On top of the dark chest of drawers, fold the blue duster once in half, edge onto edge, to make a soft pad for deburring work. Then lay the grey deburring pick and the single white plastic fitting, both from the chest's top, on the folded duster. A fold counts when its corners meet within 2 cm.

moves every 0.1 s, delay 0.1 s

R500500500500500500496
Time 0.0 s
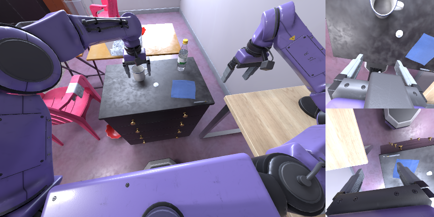C559 R583594344500600500401500485094e627570279 L471606364500600500599500515094e444530287

R498501501500497500500
R495504503500492500490
R490508506500484500500
R485513510500474500488
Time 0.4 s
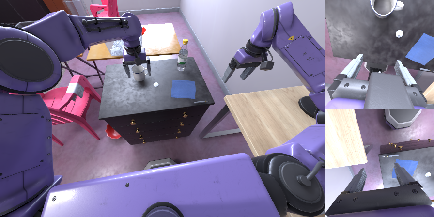C559 R583595344500600500402500480080e627570279 L471606364500600500599500515094e444530287

R480517513500466500500
R478519515500461500489
R476520516500459500500
R476520517500458500488
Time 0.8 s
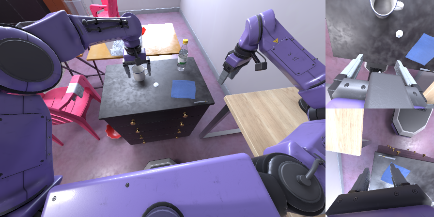C559 R576600348500600500417500445057e625571284 L472606364500600500599500515094e444530287

R476520517500458500500
R475520516500457500489
R475521516501457500500
R475521516501457501493
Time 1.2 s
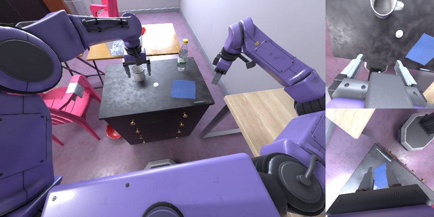C559 R568607354500600499453500412034e620571290 L472606364500600500599500515094e444530287

R476521516501458501500
R476521516500458500500e483506518
R476522516500458500500e482507519
R476524517500458500500e482509517
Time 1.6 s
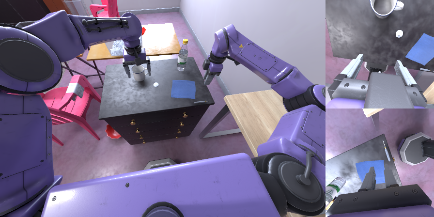C559 R560614359500600500500500400027e615572296 L472606364500600500599500515094e444530287

R476525517501458500500
R476525517501458500500
R476525516501457500500
R476526516500457500500
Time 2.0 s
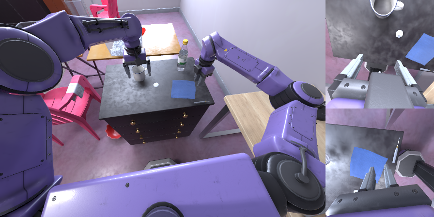C559 R552623365500600500547500412027e609575302 L471606364500600500599500515094e444530287

R476525516500457501500
R475525516500458501500
R476525516501458501500
R476525516501458500500
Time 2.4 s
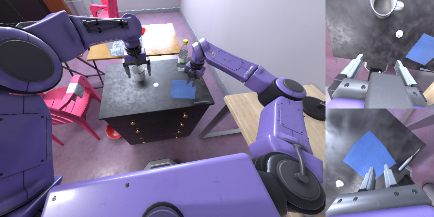C559 R544631371500600499583500444027e601577308 L472606364500600500599500515094e444530287

R479526515501462500500
R482526513501468500500
R487524509501478500500
R493520505
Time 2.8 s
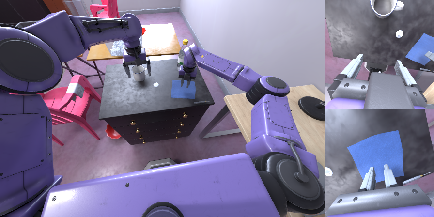C559 R537640375500600500599500483027e593579312 L472606364500600500599500515094e444530287

R497513501500495500500
hold
R500502500
R500500500
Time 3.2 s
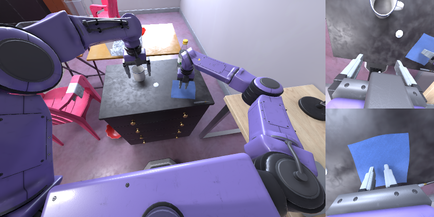C559 R536644376500600500600500491027e591581313 L472606364500600500599500515094e444530287

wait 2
R500500500
R500502500
R501504500
R501505500
R501505501
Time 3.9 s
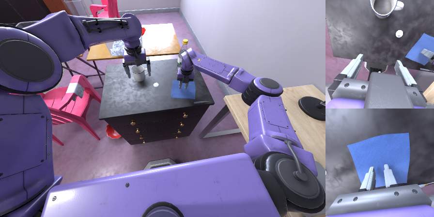C559 R536645376500600500600500491027e591581313 L472606364500600500599500515094e444530287

R501505501501500501500
R501506500
R501506500
R501507500
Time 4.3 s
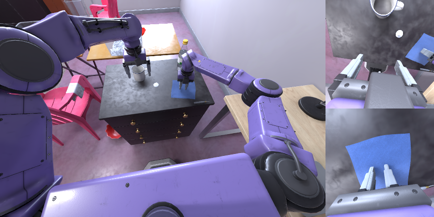C559 R537647376499600500600501491027e591582313 L472606364500600500599500515094e444530287

R500507500
R500507500
R499507500
R500500500500500500497
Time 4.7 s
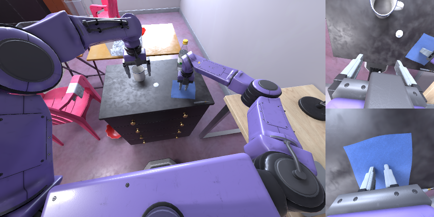C559 R537649377499600501600501490027e591583313 L472606364500600500599500515094e444530287

R500500500500500500509
hold
hold
hold
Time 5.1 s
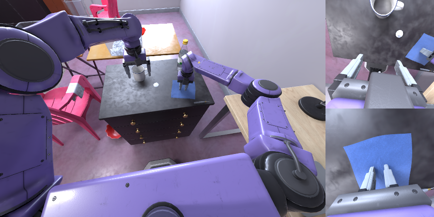C559 R537649376500600501600501491026e591583313 L472607364500600500599500515094e444530287

hold
R500501500
R500502500500500500492
hold
R500502500500500500492
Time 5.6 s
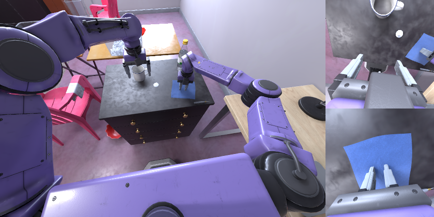C559 R537649377499600501600501490019e591583313 L472606364500600500599500515094e444530287

hold
R499502500499500500496
hold
R500502500500500500497
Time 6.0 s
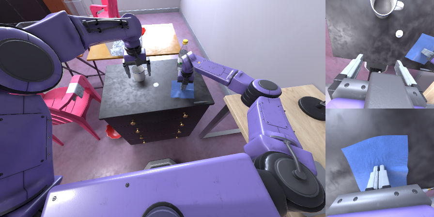C559 R537649377499600501600501490005e591583313 L472606364500600500599500515094e444530287

hold
hold
hold
hold
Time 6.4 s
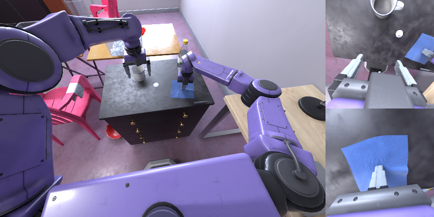C559 R537649377499600501600501490000e591583313 L472606364500600500599500515094e444530287

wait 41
R500497500
R499494500500500500526
R496492500499500499500
R493492500
R493495500
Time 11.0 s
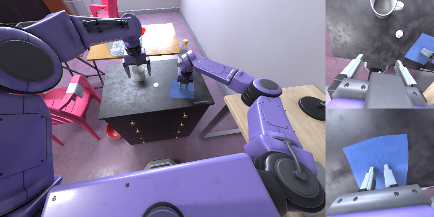C559 R536647377500600500600500490026e591582313 L471606364500600500599500515094e444530287

hold
hold
hold
R500503500
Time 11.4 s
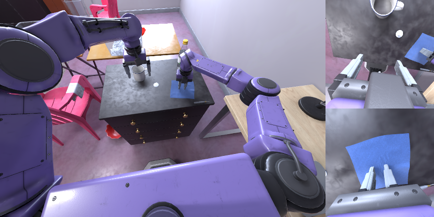C559 R535646377500600500600500490026e589581314 L472606364500600500599500515094e444530287

R500507500
R500508500
R500508500
R500505500
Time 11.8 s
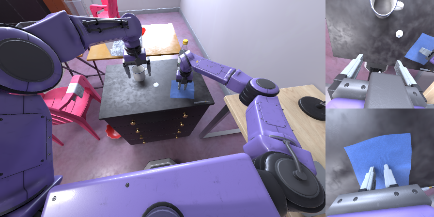C559 R535648377500600500600500490026e589582314 L472606364500600500599500515094e444530287

R500504500
hold
hold
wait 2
R500503500500500500492
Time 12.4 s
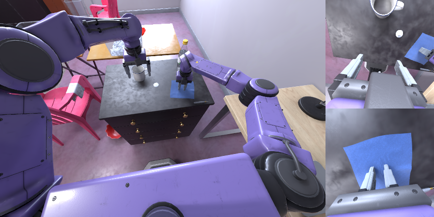C559 R535649377500600500600500490026e589583314 L472606364500600500599500515094e444530288

hold
R500503500500500500492
hold
R501503500499500500496
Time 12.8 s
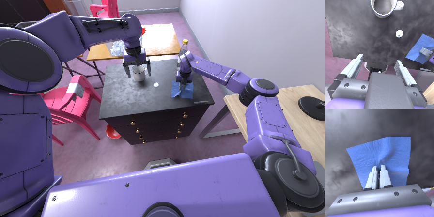C559 R535649377500600500600500490011e589583314 L472606364500600500599500515094e444530288

hold
R500503500500500500497
hold
hold
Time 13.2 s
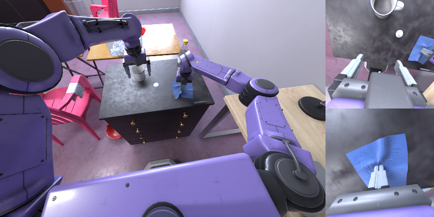C559 R535649377500600500600500490002e589583314 L472606364500600500599500515094e444530288

hold
hold
R500496500
R500488500
R500474500
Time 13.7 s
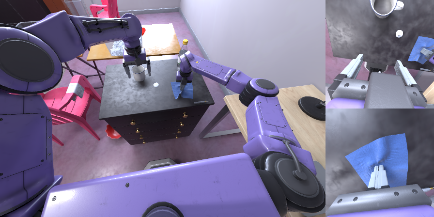C559 R535649377500600500600500490002e589583314 L472606364500600500599500515094e444530287

R500462500
R500458499
R500460499
R500473500
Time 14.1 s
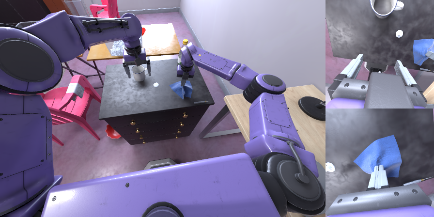C559 R535637377500600500600500490002e590578314 L472606364500600500599500515094e444530287

hold
R500496500
R500499500
hold
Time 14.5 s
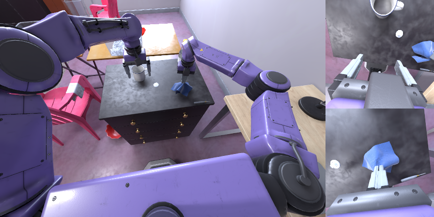C559 R535632377500600500600500490002e590574314 L472606364500600500599500515094e444530287

hold
hold
hold
hold
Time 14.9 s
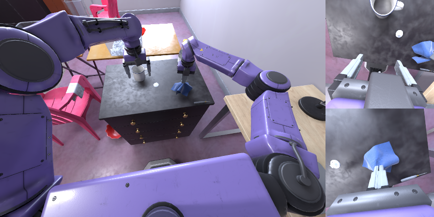C559 R535632377500600500600500490002e590574314 L472606364500600500599500515094e444530287

hold
hold
hold
hold
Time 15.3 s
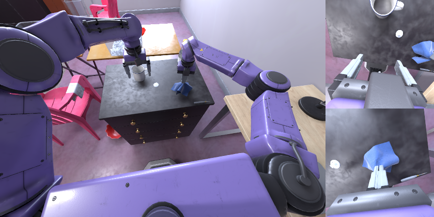C559 R535632377500600500600500490002e590574314 L472606364500600500599500515094e444530287

hold
R500504500
R500509500
R500514500
R500517500
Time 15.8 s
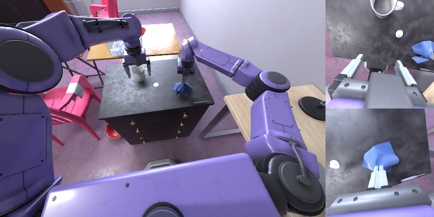C559 R535633377500600500600500490002e590575314 L472606364500600500599500515094e444530287

R500518500
R500518499
R500514499
R500511500
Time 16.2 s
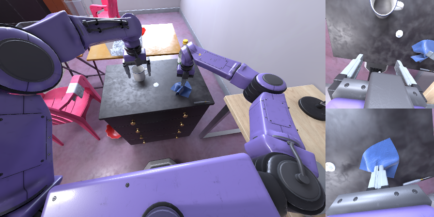C559 R535639377500600500600500490002e590577314 L472606364500600500599500515094e444530287

hold
R500503500
hold
hold
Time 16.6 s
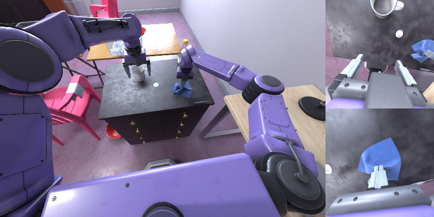C559 R535642377500600500600500490002e590579314 L472606364500600500599500515094e444530287

R504500500
R507500500
R512500501
R514499501
R516499501
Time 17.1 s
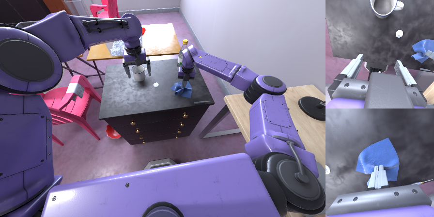C559 R537642377500600500600500490002e591579313 L472606364500600500599500515094e444530287

R516499501
R514500501
R511500501
R507500500
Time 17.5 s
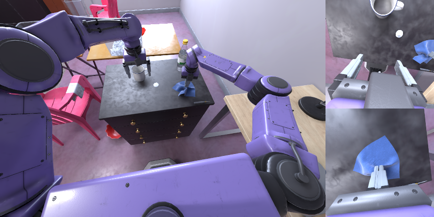C559 R542641377500600500600500490002e594578312 L472606364500600500599500515094e444530287

hold
hold
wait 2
R500503500
R500507500
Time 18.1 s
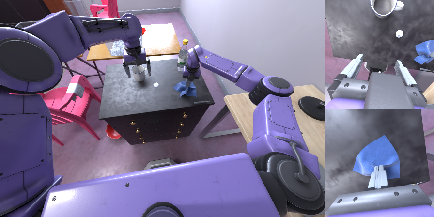C559 R544641377500600500600500490002e595578311 L472606364500600500599500515094e444530287

R500510500
R500511500
R500510500
R500509500500500500514
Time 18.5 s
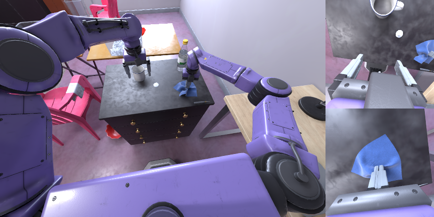C559 R544645377500600500600500490002e595579311 L472606364500600500599500515094e444530287

hold
hold
hold
R500499500500500500505
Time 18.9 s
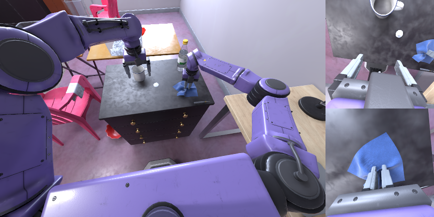C559 R544646377500600500600500490016e595580311 L472606364500600500599500515094e444530287

R500494499e500500501
R500488499500500500509e501499500
R500481500
R500478500
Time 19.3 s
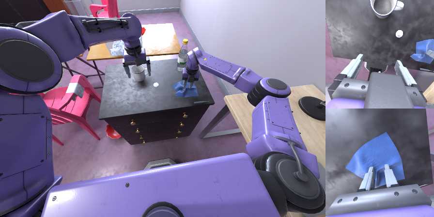C559 R544644377500600500600500490030e595580311 L472606364500600500599500515094e444530287

R499483500
hold
R500497500
R500499500
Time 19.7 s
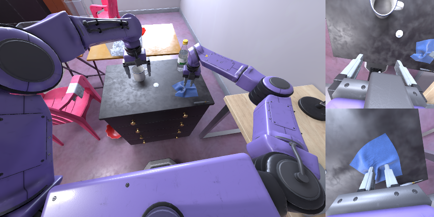C559 R544639377500600500600500490030e595578311 L472607364500600500599500515094e444530287

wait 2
R498500498500506500500
R495500497500513500505
R490501495500524500500
R487501493500533500500
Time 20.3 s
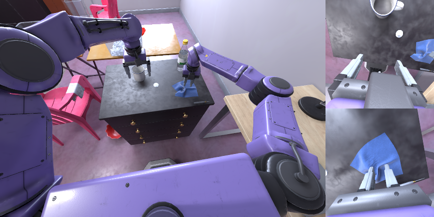C559 R543639377500600500599500485035e595578311 L472607364500600500599500515094e444530287

R484502491500539500503
R483502490499542500506
R482502490499543500500
R483502491500544500500
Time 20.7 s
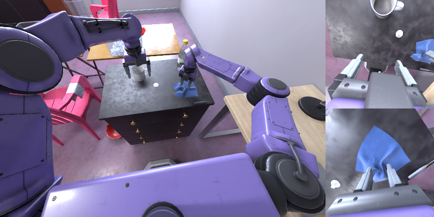C559 R538640374500600500585500447041e594580312 L472607364500600500599500515094e444530287

R482502491500544500500
R483502491500543500504
R484505492500538500500
R488509493500532500500e494513501
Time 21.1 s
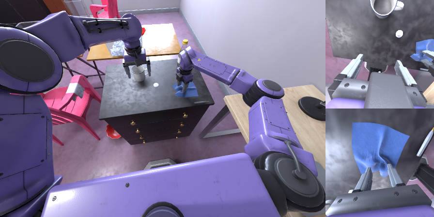C559 R532640371500600500549500413045e592583312 L472607364500600500599500515094e444530287

R492516495500521500500e496515499
R495520497500511500500
R498520499500504500500
R499516500
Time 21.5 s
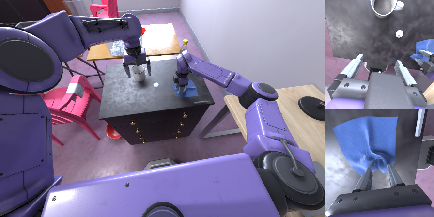C559 R529645370500600500521500402045e591587312 L472606364500600500599500515094e444530287

R500511500
R500507500
hold
hold
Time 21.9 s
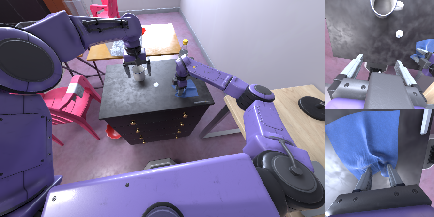C559 R529649370500600500521500402045e590589312 L472606364500600500599500515094e444530287

hold
R500503500
R501504500500500500540
R501504500500500500540
R501504500499500500532
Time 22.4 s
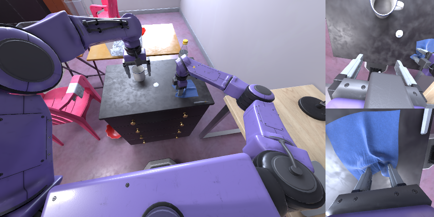C559 R529649370500600500521500402062e590589312 L472606364500600500599500515094e444530288

hold
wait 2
R500503500
R501497500
R501491500
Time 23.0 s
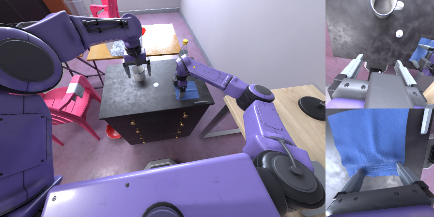C559 R529649370499600500520500402093e590589312 L472606364500600500599500515094e444530288

R501482500
R500476499
R500480499
hold
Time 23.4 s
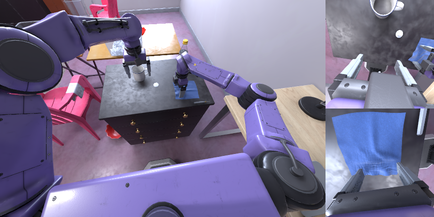C559 R529644369500600499520499402094e590586312 L472606364500600500599500515094e444530287

hold
hold
hold
hold
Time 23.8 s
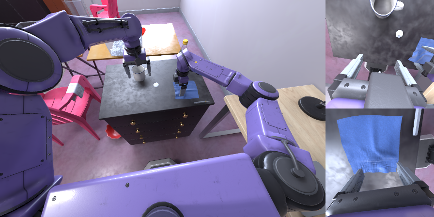C559 R529642369500600499521499402094e591585312 L472606364500600500599500515094e444530287

R502500501501501500493
R506501503501502500500
R512502507501504500492
R517502509500505500500
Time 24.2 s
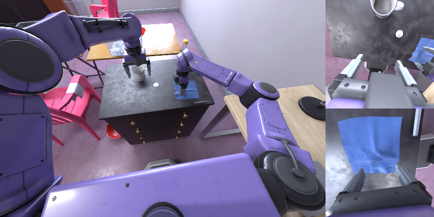C559 R530642370500600500519500402079e591585312 L472606364500600500599500515094e444530287

R520503511500506500492
R521503512500506499500
R520505511500506499492
R518507510500505499500
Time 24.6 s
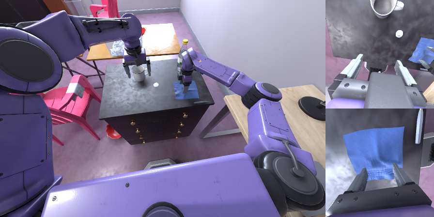C559 R537643374500600500513500401063e593585312 L472606364500600500599500515094e444530287

R513511507501504500492
R508514504
R503515501500501500492
R501513500
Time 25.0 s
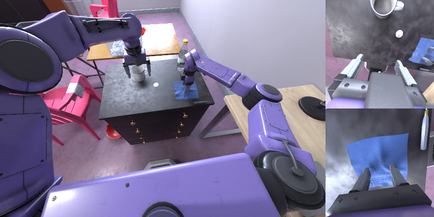C559 R541647376500600501508501400047e594586311 L472606364500600500599500515094e444530287

R500509500500500500492
R500506500
R500504500500500500497
hold
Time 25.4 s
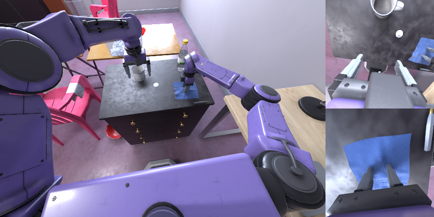C559 R541649376500600500508500400036e593588311 L472606364500600500599500515094e444530288

R500504500
hold
hold
R500504500500500500492
hold
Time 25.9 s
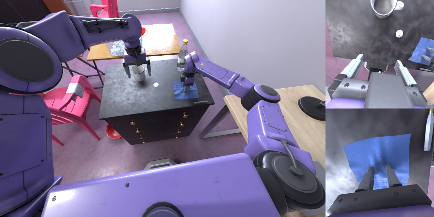C559 R541649376500600500508500400036e593588311 L472606364500600500599500515094e444530288

R500504500500500500492
hold
R500504500500500500492
hold
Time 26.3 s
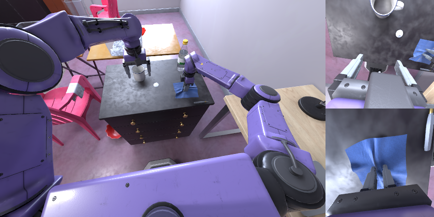C559 R541649376500600500508500400020e593588311 L472606364500600500599500515094e444530288

R500504500500500500495
hold
R500504500500500500497
hold
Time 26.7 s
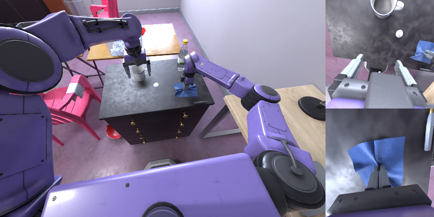C559 R541649376500600501508501400006e593588311 L472606364500600500599500515094e444530288

hold
hold
R500504500500500500497
hold
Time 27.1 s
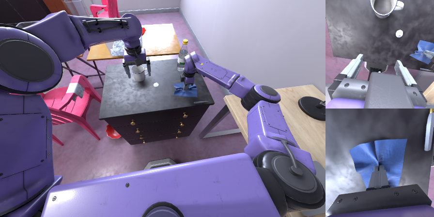C559 R541649376500600501508501400002e593588311 L472606364500600500599500515094e444530288

hold
R500501501
hold
hold
R500501500
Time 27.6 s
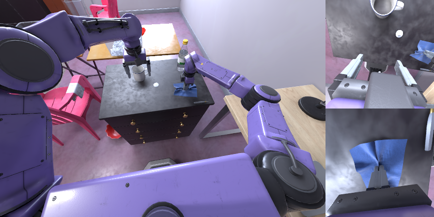C559 R541649376500600501508501400002e593588311 L472606364500600500599500515094e444530287

hold
R500500500
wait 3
R500500500500500500540
R500500500500500500540
R500500500500500500540
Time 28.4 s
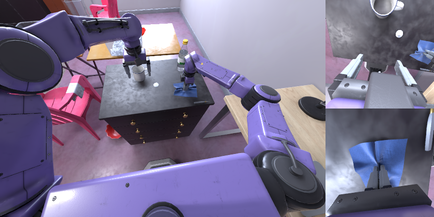C559 R541649376500600501508501400023e593588311 L472606364500600500599500515094e444530287

R500500500500500500510
hold
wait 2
R500496499
R500492498
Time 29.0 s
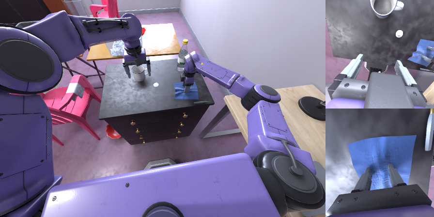C559 R541649376500600501508501400048e593588311 L472606364500600500599500515094e444530287

R500484499
R500479499
R500481500
hold
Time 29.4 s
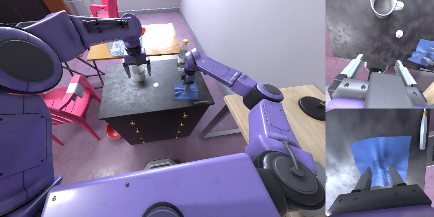C559 R541644376500600501508501400048e594586311 L472606364500600500599500515094e444530287

hold
hold
hold
R495500498500501500496
R489500497500501500492
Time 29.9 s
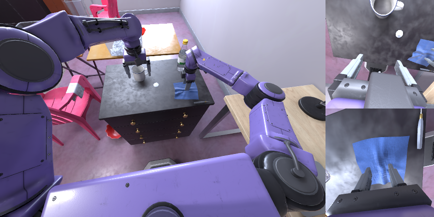C559 R541642376500600501508501400048e594584311 L472606364500600500599500515094e444530287

R479501494499502500492
R471502492499503500492
R469504491499503500492
R472507492500503500500
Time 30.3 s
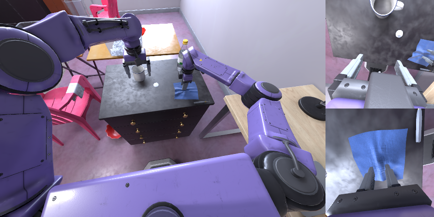C559 R535642374500600500506500400032e591585312 L471606364500600500599500515094e444530287

R481511495
R490515497
R497515499
R500514500
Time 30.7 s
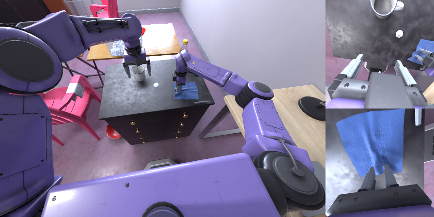C559 R528645373500600500504500400028e588587314 L472606364500600500599500515094e444530287

R500509500
R499506500
R497503499
R494503498
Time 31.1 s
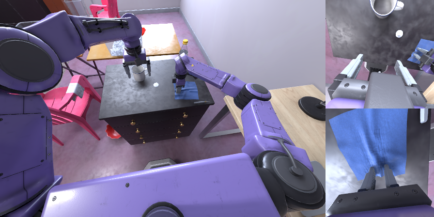C559 R528649373500600500503500400028e587588313 L472606364500600500599500515094e444530287

R489503495499498499500
R484503493499497499500
R479503491500496500500
R476503490500496500500
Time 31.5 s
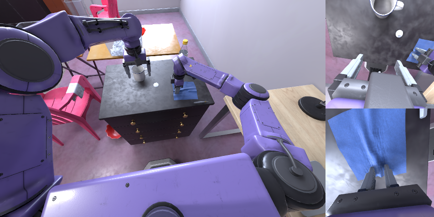C559 R525649372500600500505500400028e585588314 L471606364500600500599500515094e444530287

R475503488500496500500
R475503487499496500500
R476503485499496500500
R476503484499495500500
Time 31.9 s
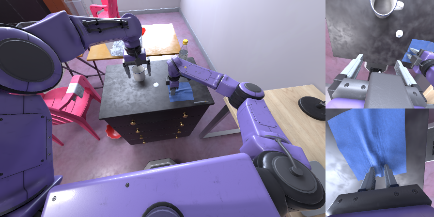C559 R517649368500600500509500400028e582589315 L471606364500600500599500515094e444530288

R478503484500496500500
R480503486500496500500
R484503489
R489503492
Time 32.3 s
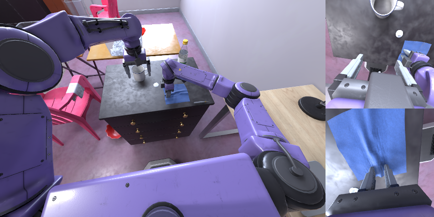C559 R510649364500600500514500401028e579589316 L472606364500600500599500515094e444530288

R493503495
R497502497500499499500
R499497498
R500490499
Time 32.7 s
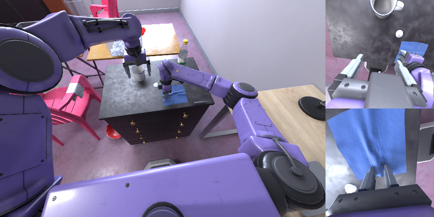C559 R507649362500600500515500401028e577589316 L472606364500600500599500515094e444530287

R500481500
R500476500
R500481499
hold
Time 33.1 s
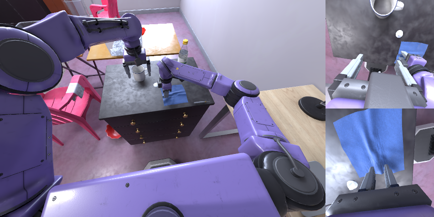C559 R507644361501600500516500401028e578587316 L472606364500600500599500515094e444530287

R500497500499500500500
hold
hold
hold
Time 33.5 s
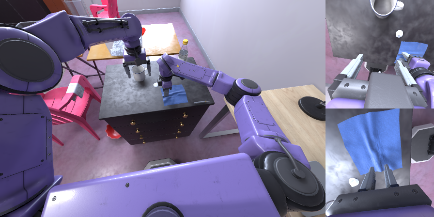C559 R507642361501600500516500401028e578585317 L472606364500600500599500515094e444530287

R506500498 L502503498500504500494
R514501496e515505495 L506507496500510500479
R528502493500499501500 L512514492500520500500
R540502490500499501497 L517520489500529500482
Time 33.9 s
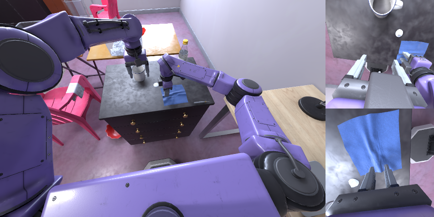C559 R509642361501600500516500401028e579586316 L472607363500600500599500511073e444530287

R549502488 L521525486500535500500
R553503486500499500500 L523526484500539500483
R554503485 L523527484500540500500
R551502486500499500500 L523528484500541500488
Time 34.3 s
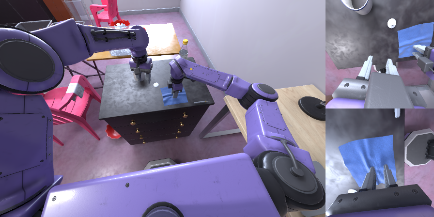C559 R523642357500600500517500401025e593587311 L478615359500600500597500475038e444531288

R541502489 L525528484500541500500
R530502492 L528528484500541500500
R516501495 L534529484500540500500e506517510
R507500498 L539529485500540499500
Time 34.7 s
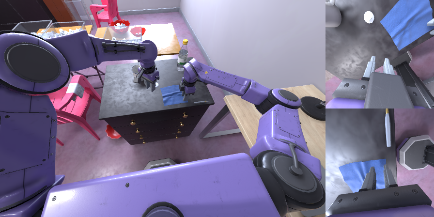C559 R537643353499600501518501402025e605586304 L486624354500600500575500434026e444534290

L543529485500540499500
L542529486500538499497
L536529489500531500497
L527529492500522500500
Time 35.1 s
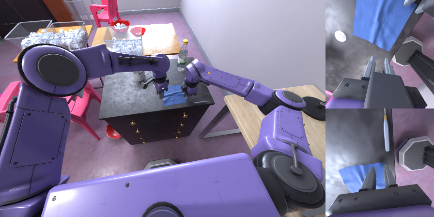C559 R539644353499600500518500402025e607585302 L500634349500600500537500407025e449542294

L516524495500513500500
L507518497
L501510499
hold
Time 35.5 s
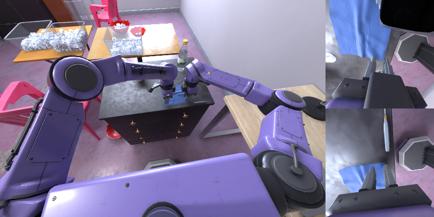C559 R539644353500600500518500402025e607585303 L507642347500600499518499402023e453548296

L500501500
hold
L500500500
hold
R500502500 L500502500
R500504500 L500504500
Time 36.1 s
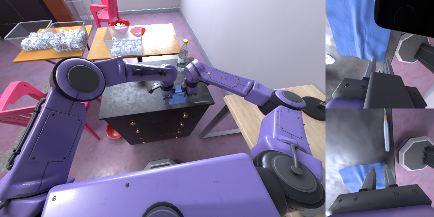C559 R539643353500600500518500402025e607585303 L507644347500600500518500402023e454549296

R500508500 L500508501501500500500
R500512501500499499500 L499512501
R500514501 L499514501
R500513501 L499513500
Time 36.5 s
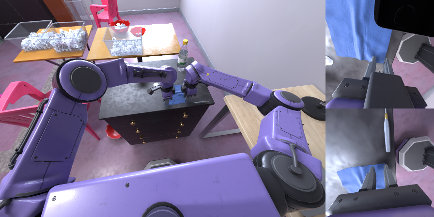C559 R539646353500600500518500402025e607586303 L507646347500600500518500402023e454550296

R500510500 L500509500
R500507500 L500506500
L500504500
hold
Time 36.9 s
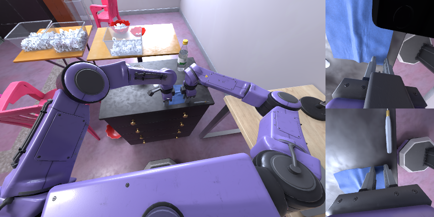C559 R539649353500600500518500402025e606588303 L507649348500600501518501402023e455552297

hold
R500504500
R500504500500500500492 L500504500500499500492
hold
L500504500500500500492
R501505501500500500493 L500504500499500500494
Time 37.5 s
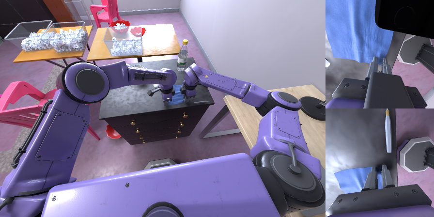C559 R539649354500600501518501402017e606588303 L507649348500600501518501402015e455552297

L500504500499500500496
R501505501500500500497 L500504500499500500497
L500504500500500500497
R501505500499500500497
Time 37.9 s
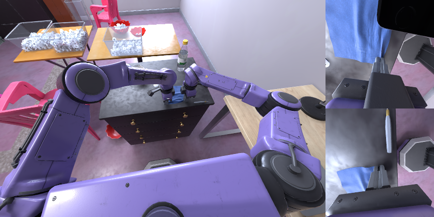C559 R539649354500600501518501402004e606588303 L507649348500600501518501402003e455552297

hold
hold
L500504500
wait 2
R501498502 L500497501498501500500
R501491504499501499500 L500490503
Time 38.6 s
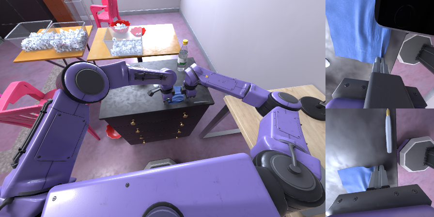C559 R539649354500600501518501402002e606588303 L507649348500600501518501402002e455552297

R500483508 L499482508
R499477511 L498477512
R498477515 L497477515
R497480519 L497480520
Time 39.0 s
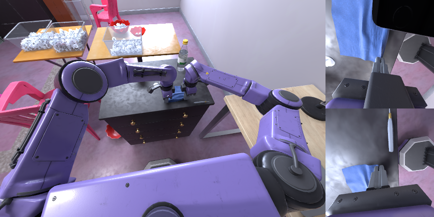C559 R539645355500600500518500402002e605586304 L507645349500600499517499402002e454551296

R497486523 L497486524
R497491526 L497491526500500499500
R497497527 L497497526500500497500
R497502526 L497502526501500495500
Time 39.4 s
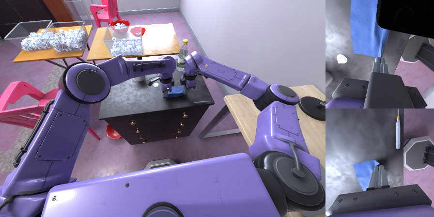C559 R538639362500600500518500402002e601583307 L506639356501600499517499402002e455553297

R497507523 L497507524501500494500
R497510521 L497511521502500494500
R498511517e487509505 L498512517502500495500
R499511513e490507504 L498511513501500496500
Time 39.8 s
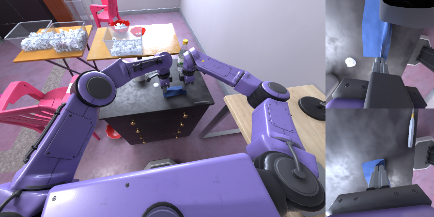C559 R537641370500600499518499402002e596583310 L505641365507600500517499402002e456561298

Re494506502 L499507508
R500504504
R500501501
hold
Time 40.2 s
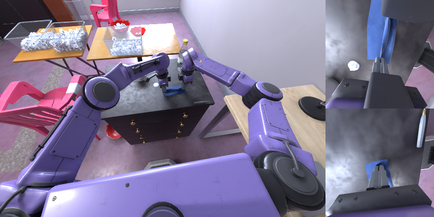C559 R537643374500600500518500402002e593585311 L504643368510599500517499402002e456566299

L499500500
hold
R500501500 L499502501501500500500
R500503500 L500504501501500499500
R500506501 L500506502
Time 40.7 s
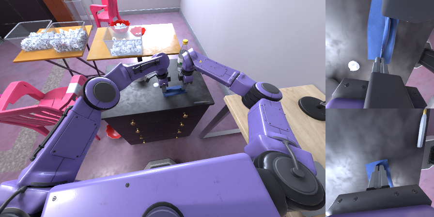C559 R537644374500600500518500402002e593585311 L504644368510599501517499402002e456566299

R500507501 L500507502501500498500
R500507501500500500540 L500507502501500499540
R500504500500500500540 L499505501501500499540
R500502500500500500531 L500502500501500500521
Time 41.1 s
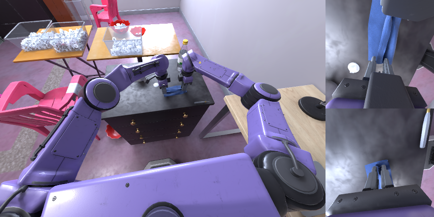C559 R537646374500600500518500402029e592586311 L504646369512599502517500401038e456567299

L500500500
R500496500 L500495500
R500488499 L500488500
R500480499 L500480500
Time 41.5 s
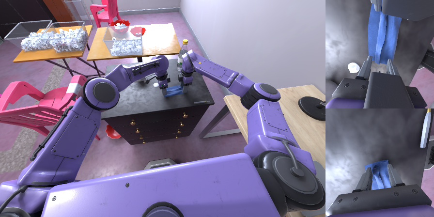C559 R537646374500600500517500402044e592586311 L504646369512599503517501401044e456566299

R500474499 L500474500
R500476500 L500476500
R500484500 L500485499
hold
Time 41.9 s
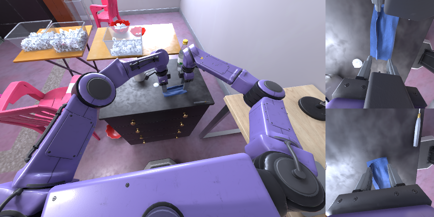C559 R537638374500600500518500402044e593583312 L504638369512599503517501402044e455562299

hold
hold
hold
R499501500501500500495 L500501499500499501495
R499503501501499501500 L500503498
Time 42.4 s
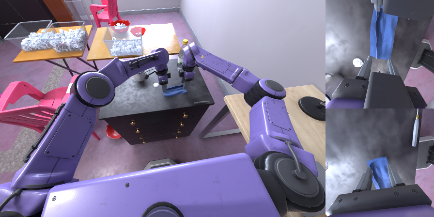C559 R537637374500600500518500402044e593582312 L504637369512599503517501401044e455561299

R498506501503498501492 L501505495501497503492e500498500
R498509501504497501492 L501507493502497505492
R498511501504497501492 L501509492503496506492
R499512502504497501492 L501511492503497506492
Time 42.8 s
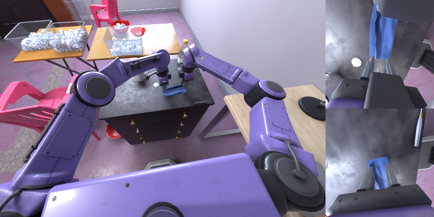C559 R536639374500600502519502402031e594583311 L505639368509600504520502402031e455560298

R499515501503498501492 L501516494502498505492
R499519501502499501492 L500519496501499503492
R499519501501500501494 L500520498501499501495
R499518500501500500500 L499518499
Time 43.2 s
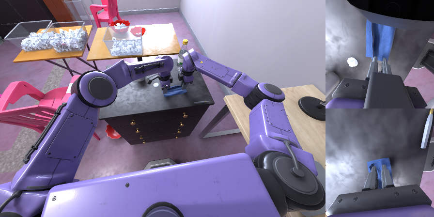C559 R536644375498600506522506403015e595586311 L505643366503600507522506403015e457560298

R499513500 L500513500
R500508500500500500506 L500508500500500500505
R500504501500500500500 L500504501
R500502502500500500507 L499502502500500500509
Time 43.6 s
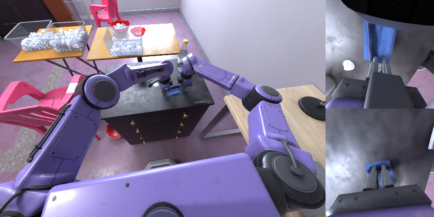C559 R536648375498600507522507403017e594588310 L505648366503600507523507403015e457563298

R499502503 L499501504
R499502504500500500506 L499501504500500500506
R499502505 L499501505
R499502505500500500505 L499501505500500501505
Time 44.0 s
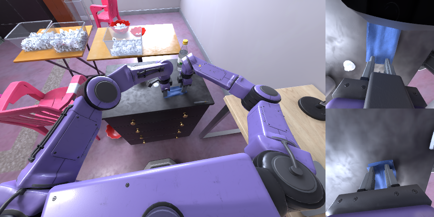C559 R536648376498600507522507403030e593588311 L505648367503600507523506403030e458564299

R499502504 L499501505
R499502504 L499501505
R500503503498500500500 L499501504498500500500
R500504502496500499500 L499502503496500499500
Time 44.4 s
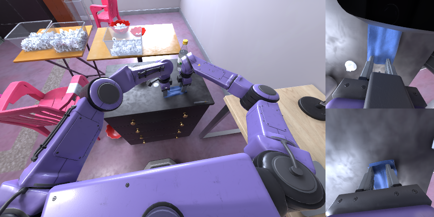C559 R535648377498600507522507403035e592588312 L504648368502600507523506403035e459566299

R500505501495500499500 L500503501495500498500
R500505501495500499500 L500504501495500498500
hold
hold
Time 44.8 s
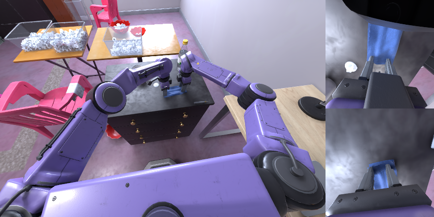C559 R535649378499600502522502402035e590587313 L504649368503600502523501403035e460570299

R500504501499500500500
hold
hold
hold
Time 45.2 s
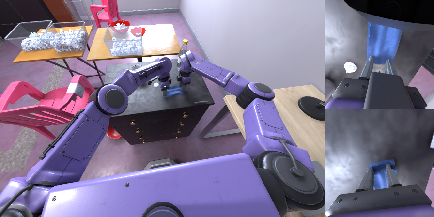C559 R535649378500600500522500402035e589587314 L504649369504600501523500403035e461572299

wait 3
R500503501 L500502500
R500498501 L500497500
R500491501 L500490501
R500482500 L500481501
R500475499 L500474500
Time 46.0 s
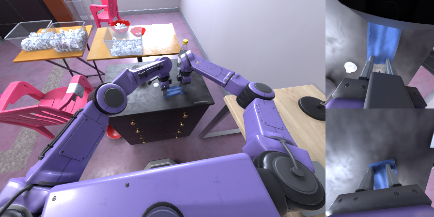C559 R535648378500600500522500402035e589586313 L504648368504600501523500403035e460570298

R500479499 L500478499
hold
L500497500499500500500
hold
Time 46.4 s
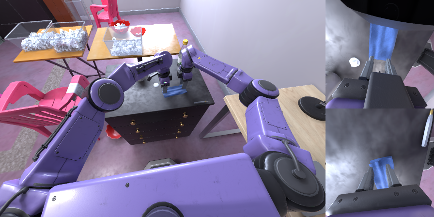C559 R535641378500600500522500402035e590583314 L504641368504600501523500403035e460566299

L500500500
R500499500
hold
hold
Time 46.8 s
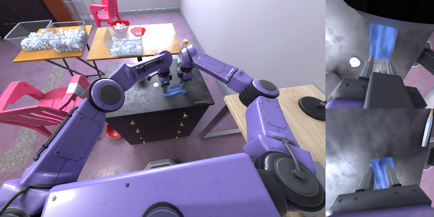C559 R535641377500600500522500402035e590583313 L504641368504600500523499403035e460566298

R505499494 L497494498
R511497487500501500497 L492487494
R522494475500502500500 L479478484
R530492464500503500500 L466473472500500501500e452443495
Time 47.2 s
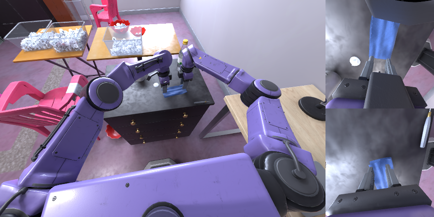C559 R537641376500600500522500402032e592583312 L503640367504600500523499403035e458564298

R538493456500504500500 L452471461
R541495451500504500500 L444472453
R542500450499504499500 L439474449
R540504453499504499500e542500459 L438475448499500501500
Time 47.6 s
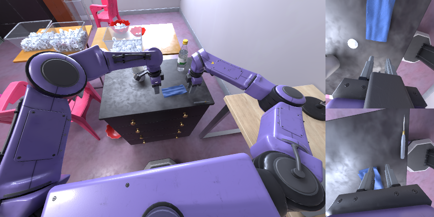C559 R548639363499600501518501402032e607582303 L490631357503600501523500403035e441544295

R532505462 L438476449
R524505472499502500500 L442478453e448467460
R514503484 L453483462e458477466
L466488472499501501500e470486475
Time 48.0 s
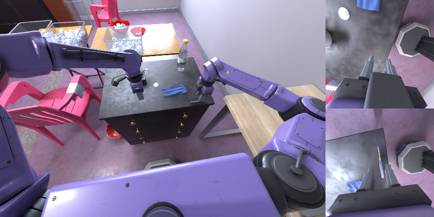C559 R559640350500600501514501401032e619582291 L470622341503600501523501403035e422528283

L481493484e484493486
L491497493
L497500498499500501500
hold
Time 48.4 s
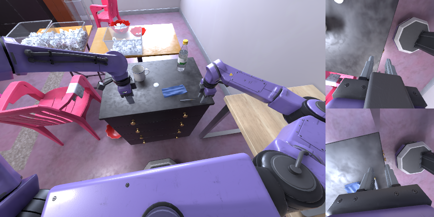C559 R561640348500600500514500401032e621581289 L462619334502600501522500402035e414524276

hold
R493499501
R486498502
R472497505500501500500
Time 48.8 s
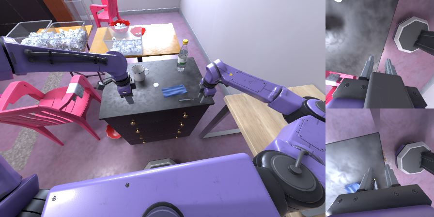C559 R561640348500600500514500401032e620581289 L461619334502600500522500403035e414524276

R461496507
R453498509500502500500
R452501509
R460503507
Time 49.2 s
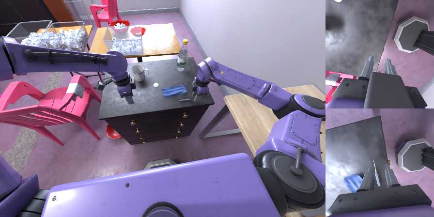C559 R550639350500600500513500401032e614583297 L461620334502600500522500403035e414524276

R471503505
R483502502501501500500
R492501501
hold
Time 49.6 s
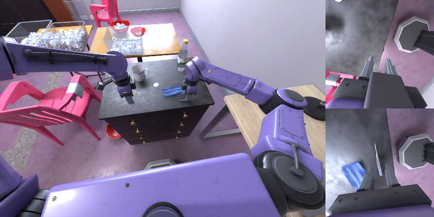C559 R539640352500600500512500401032e607584303 L461620334502600500522500403035e414524276

hold
hold
R500503500
R500508500500499500500
R499516500
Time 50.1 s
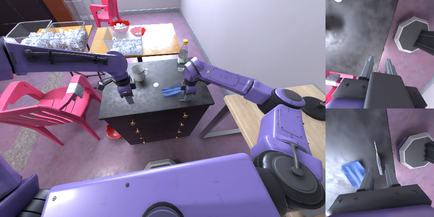C559 R538641352500600500511500401032e606584303 L461620334502600500522500403035e414524276

R499521500
R499520500
R499516500
hold
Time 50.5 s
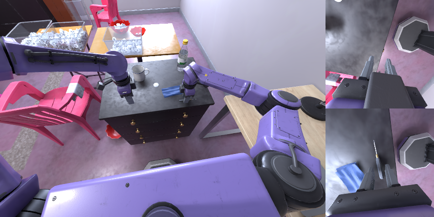C559 R537647352500600500512500401032e605587303 L461620334502600500522500403035e414524276

hold
R500501500
hold
hold
R500500500500500500468
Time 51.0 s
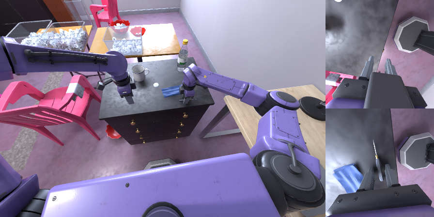C559 R537649352500600500512500401032e605588303 L461620334502600500522500403035e414524276

hold
hold
hold
R500496500
R499490501
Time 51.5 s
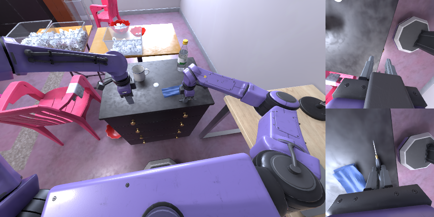C559 R537649352500600500512500401011e605588303 L461620334502600500522500403035e414524276

R494481505
R484473511
R470473521500501500500
R455480532
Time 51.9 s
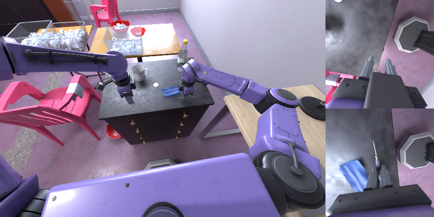C559 R534643355500600500512500401011e604586305 L461619334502600500522500403035e414524276

R449493537500502500500e443500529
R451507536e443507523
R462517527
R477523516
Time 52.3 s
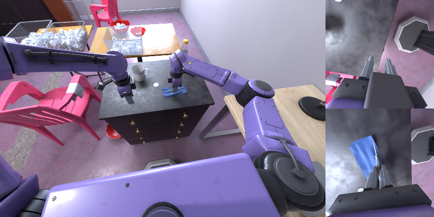C559 R519640366500600499510499401011e587584314 L461620334502600500522500403035e414524276

R490523507501501501500
R497518503
R499511501
R500505500500500500500
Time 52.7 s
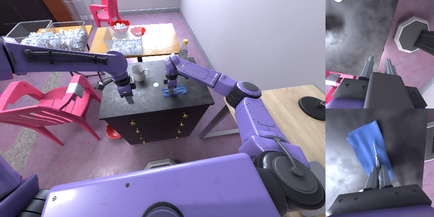C559 R515647369500600500509500400011e580588316 L461619334502600500522500403035e414524276

R500501500500500500511
hold
hold
hold
hold
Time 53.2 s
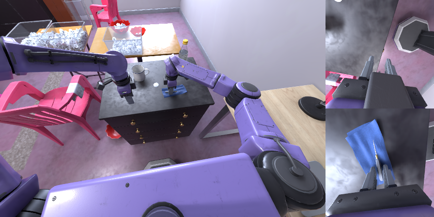C559 R515648369500600500509500400022e579589316 L461619334502600500522500403035e414524276

hold
R500494500
R499487501500500500504
R493478505501498500500
R484473511502497500506
R470476520504494500500
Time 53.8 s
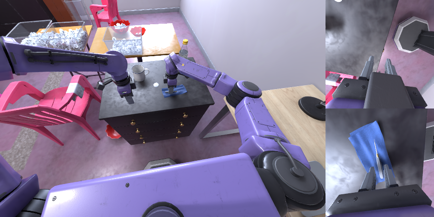C559 R514645370500600500509500400026e579587316 L461619334502600500522500403035e414524276

R457483528505492500500
R450493533506490501500
R449499534506490501500
R458502529506492501500
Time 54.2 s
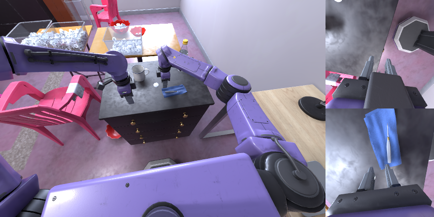C559 R503638378499600505517505402032e565583319 L461619334502600500522500403035e414524276

R469503521505494501503
R482503512
hold
hold
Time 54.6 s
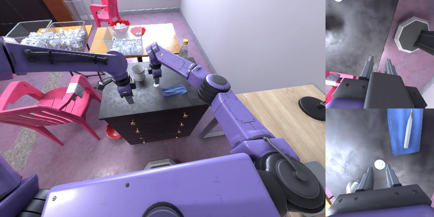C559 R491639386498600509525510404035e548581318 L461619334502600500522500403035e414524276

hold
hold
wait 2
R501504500
R501508500
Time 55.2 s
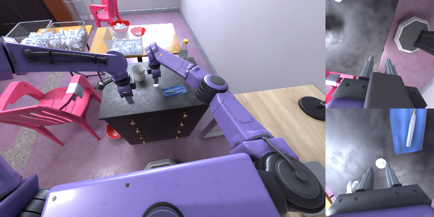C559 R490639386497599510525511404035e547582317 L461619334502600500522500403035e414524276

R501515501
R501520501
R501520500
R501516500
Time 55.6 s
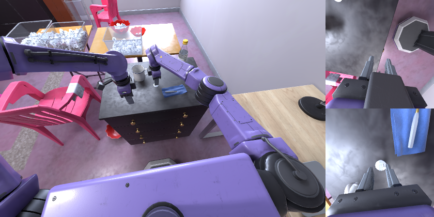C559 R490643386497599510525510404035e546583317 L461619334502600500522500403035e414524276

R501510500
hold
hold
hold
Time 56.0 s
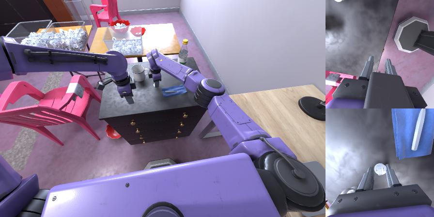C559 R491648386497599510525511404035e546585317 L461619334502600500522500403035e414524276

R500499500500500500474
hold
hold
hold
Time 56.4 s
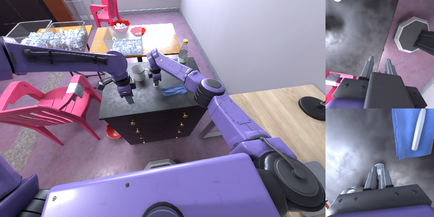C559 R491647387497599510525511404013e546585317 L461619334502600500522500403035e414524276

R500499500
R500494500500500500496
R503486499
R513477497
R526471494
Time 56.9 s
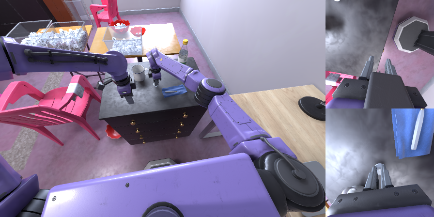C559 R491646386497599510525511404013e547585317 L461619334502600500522500403035e414524276

R546474491
R562480488
R573491485
R576499484
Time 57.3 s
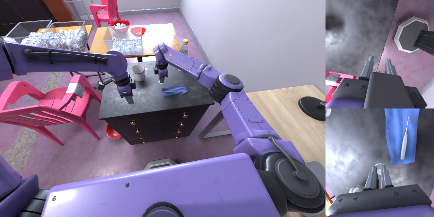C559 R503637384497599511525511404013e564582319 L461619334502600500522500403035e414524276

R568509485
R556517488e549510483
R536523492e529513487
R520525495e514514492
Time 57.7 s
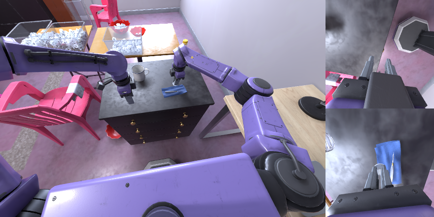C559 R526639380497599511525511404013e587583315 L461619334502600500522500403035e414524276

R507520498
R503513500
R501507500
R500502500500500500511
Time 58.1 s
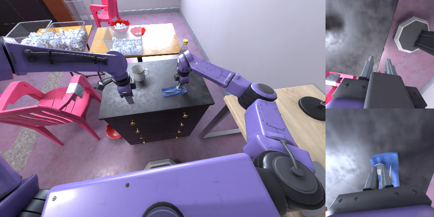C559 R531646378497599510525510404013e590587312 L461620334502600500522500403035e414524276

hold
R500500500
R500500500
hold
hold
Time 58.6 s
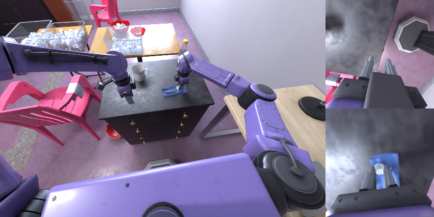C559 R531646378497599510525510404024e590587312 L461619334502600500522500403035e414524276

R500494500
R500487499
R501474495
R502463490
R505453480
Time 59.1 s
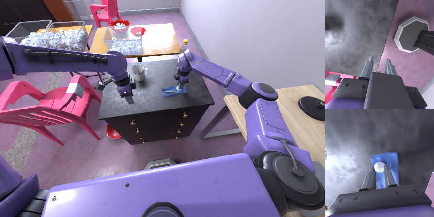C559 R531643378497599510525510404024e591586312 L461619334502600500522500403035e414524276

R507447472
R508445465
R508448464
R507458469
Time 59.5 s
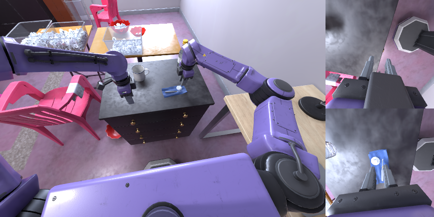C559 R533627370497599511525511404024e598578310 L461619334502600500522500403035e414524276

R506470477
R503483487
hold
hold
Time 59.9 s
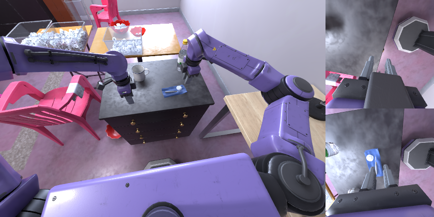C559 R535615362497599511525511404024e603573307 L461619334502600500522500403035e414524276

hold
hold
hold
hold
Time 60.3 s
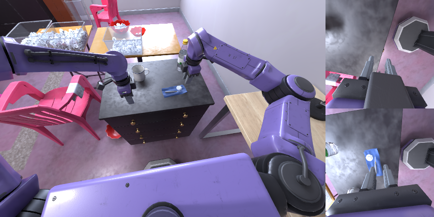C559 R535614361497599510525511404024e603573307 L461619334502600500522500403035e414524276

hold
hold
hold
hold
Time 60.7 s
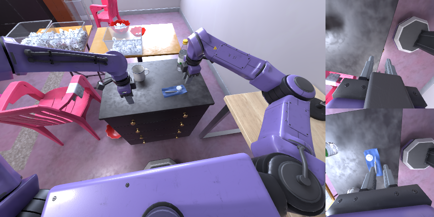C559 R535614361497599510525510404024e603573307 L461619334502600500522500403035e414524276

done
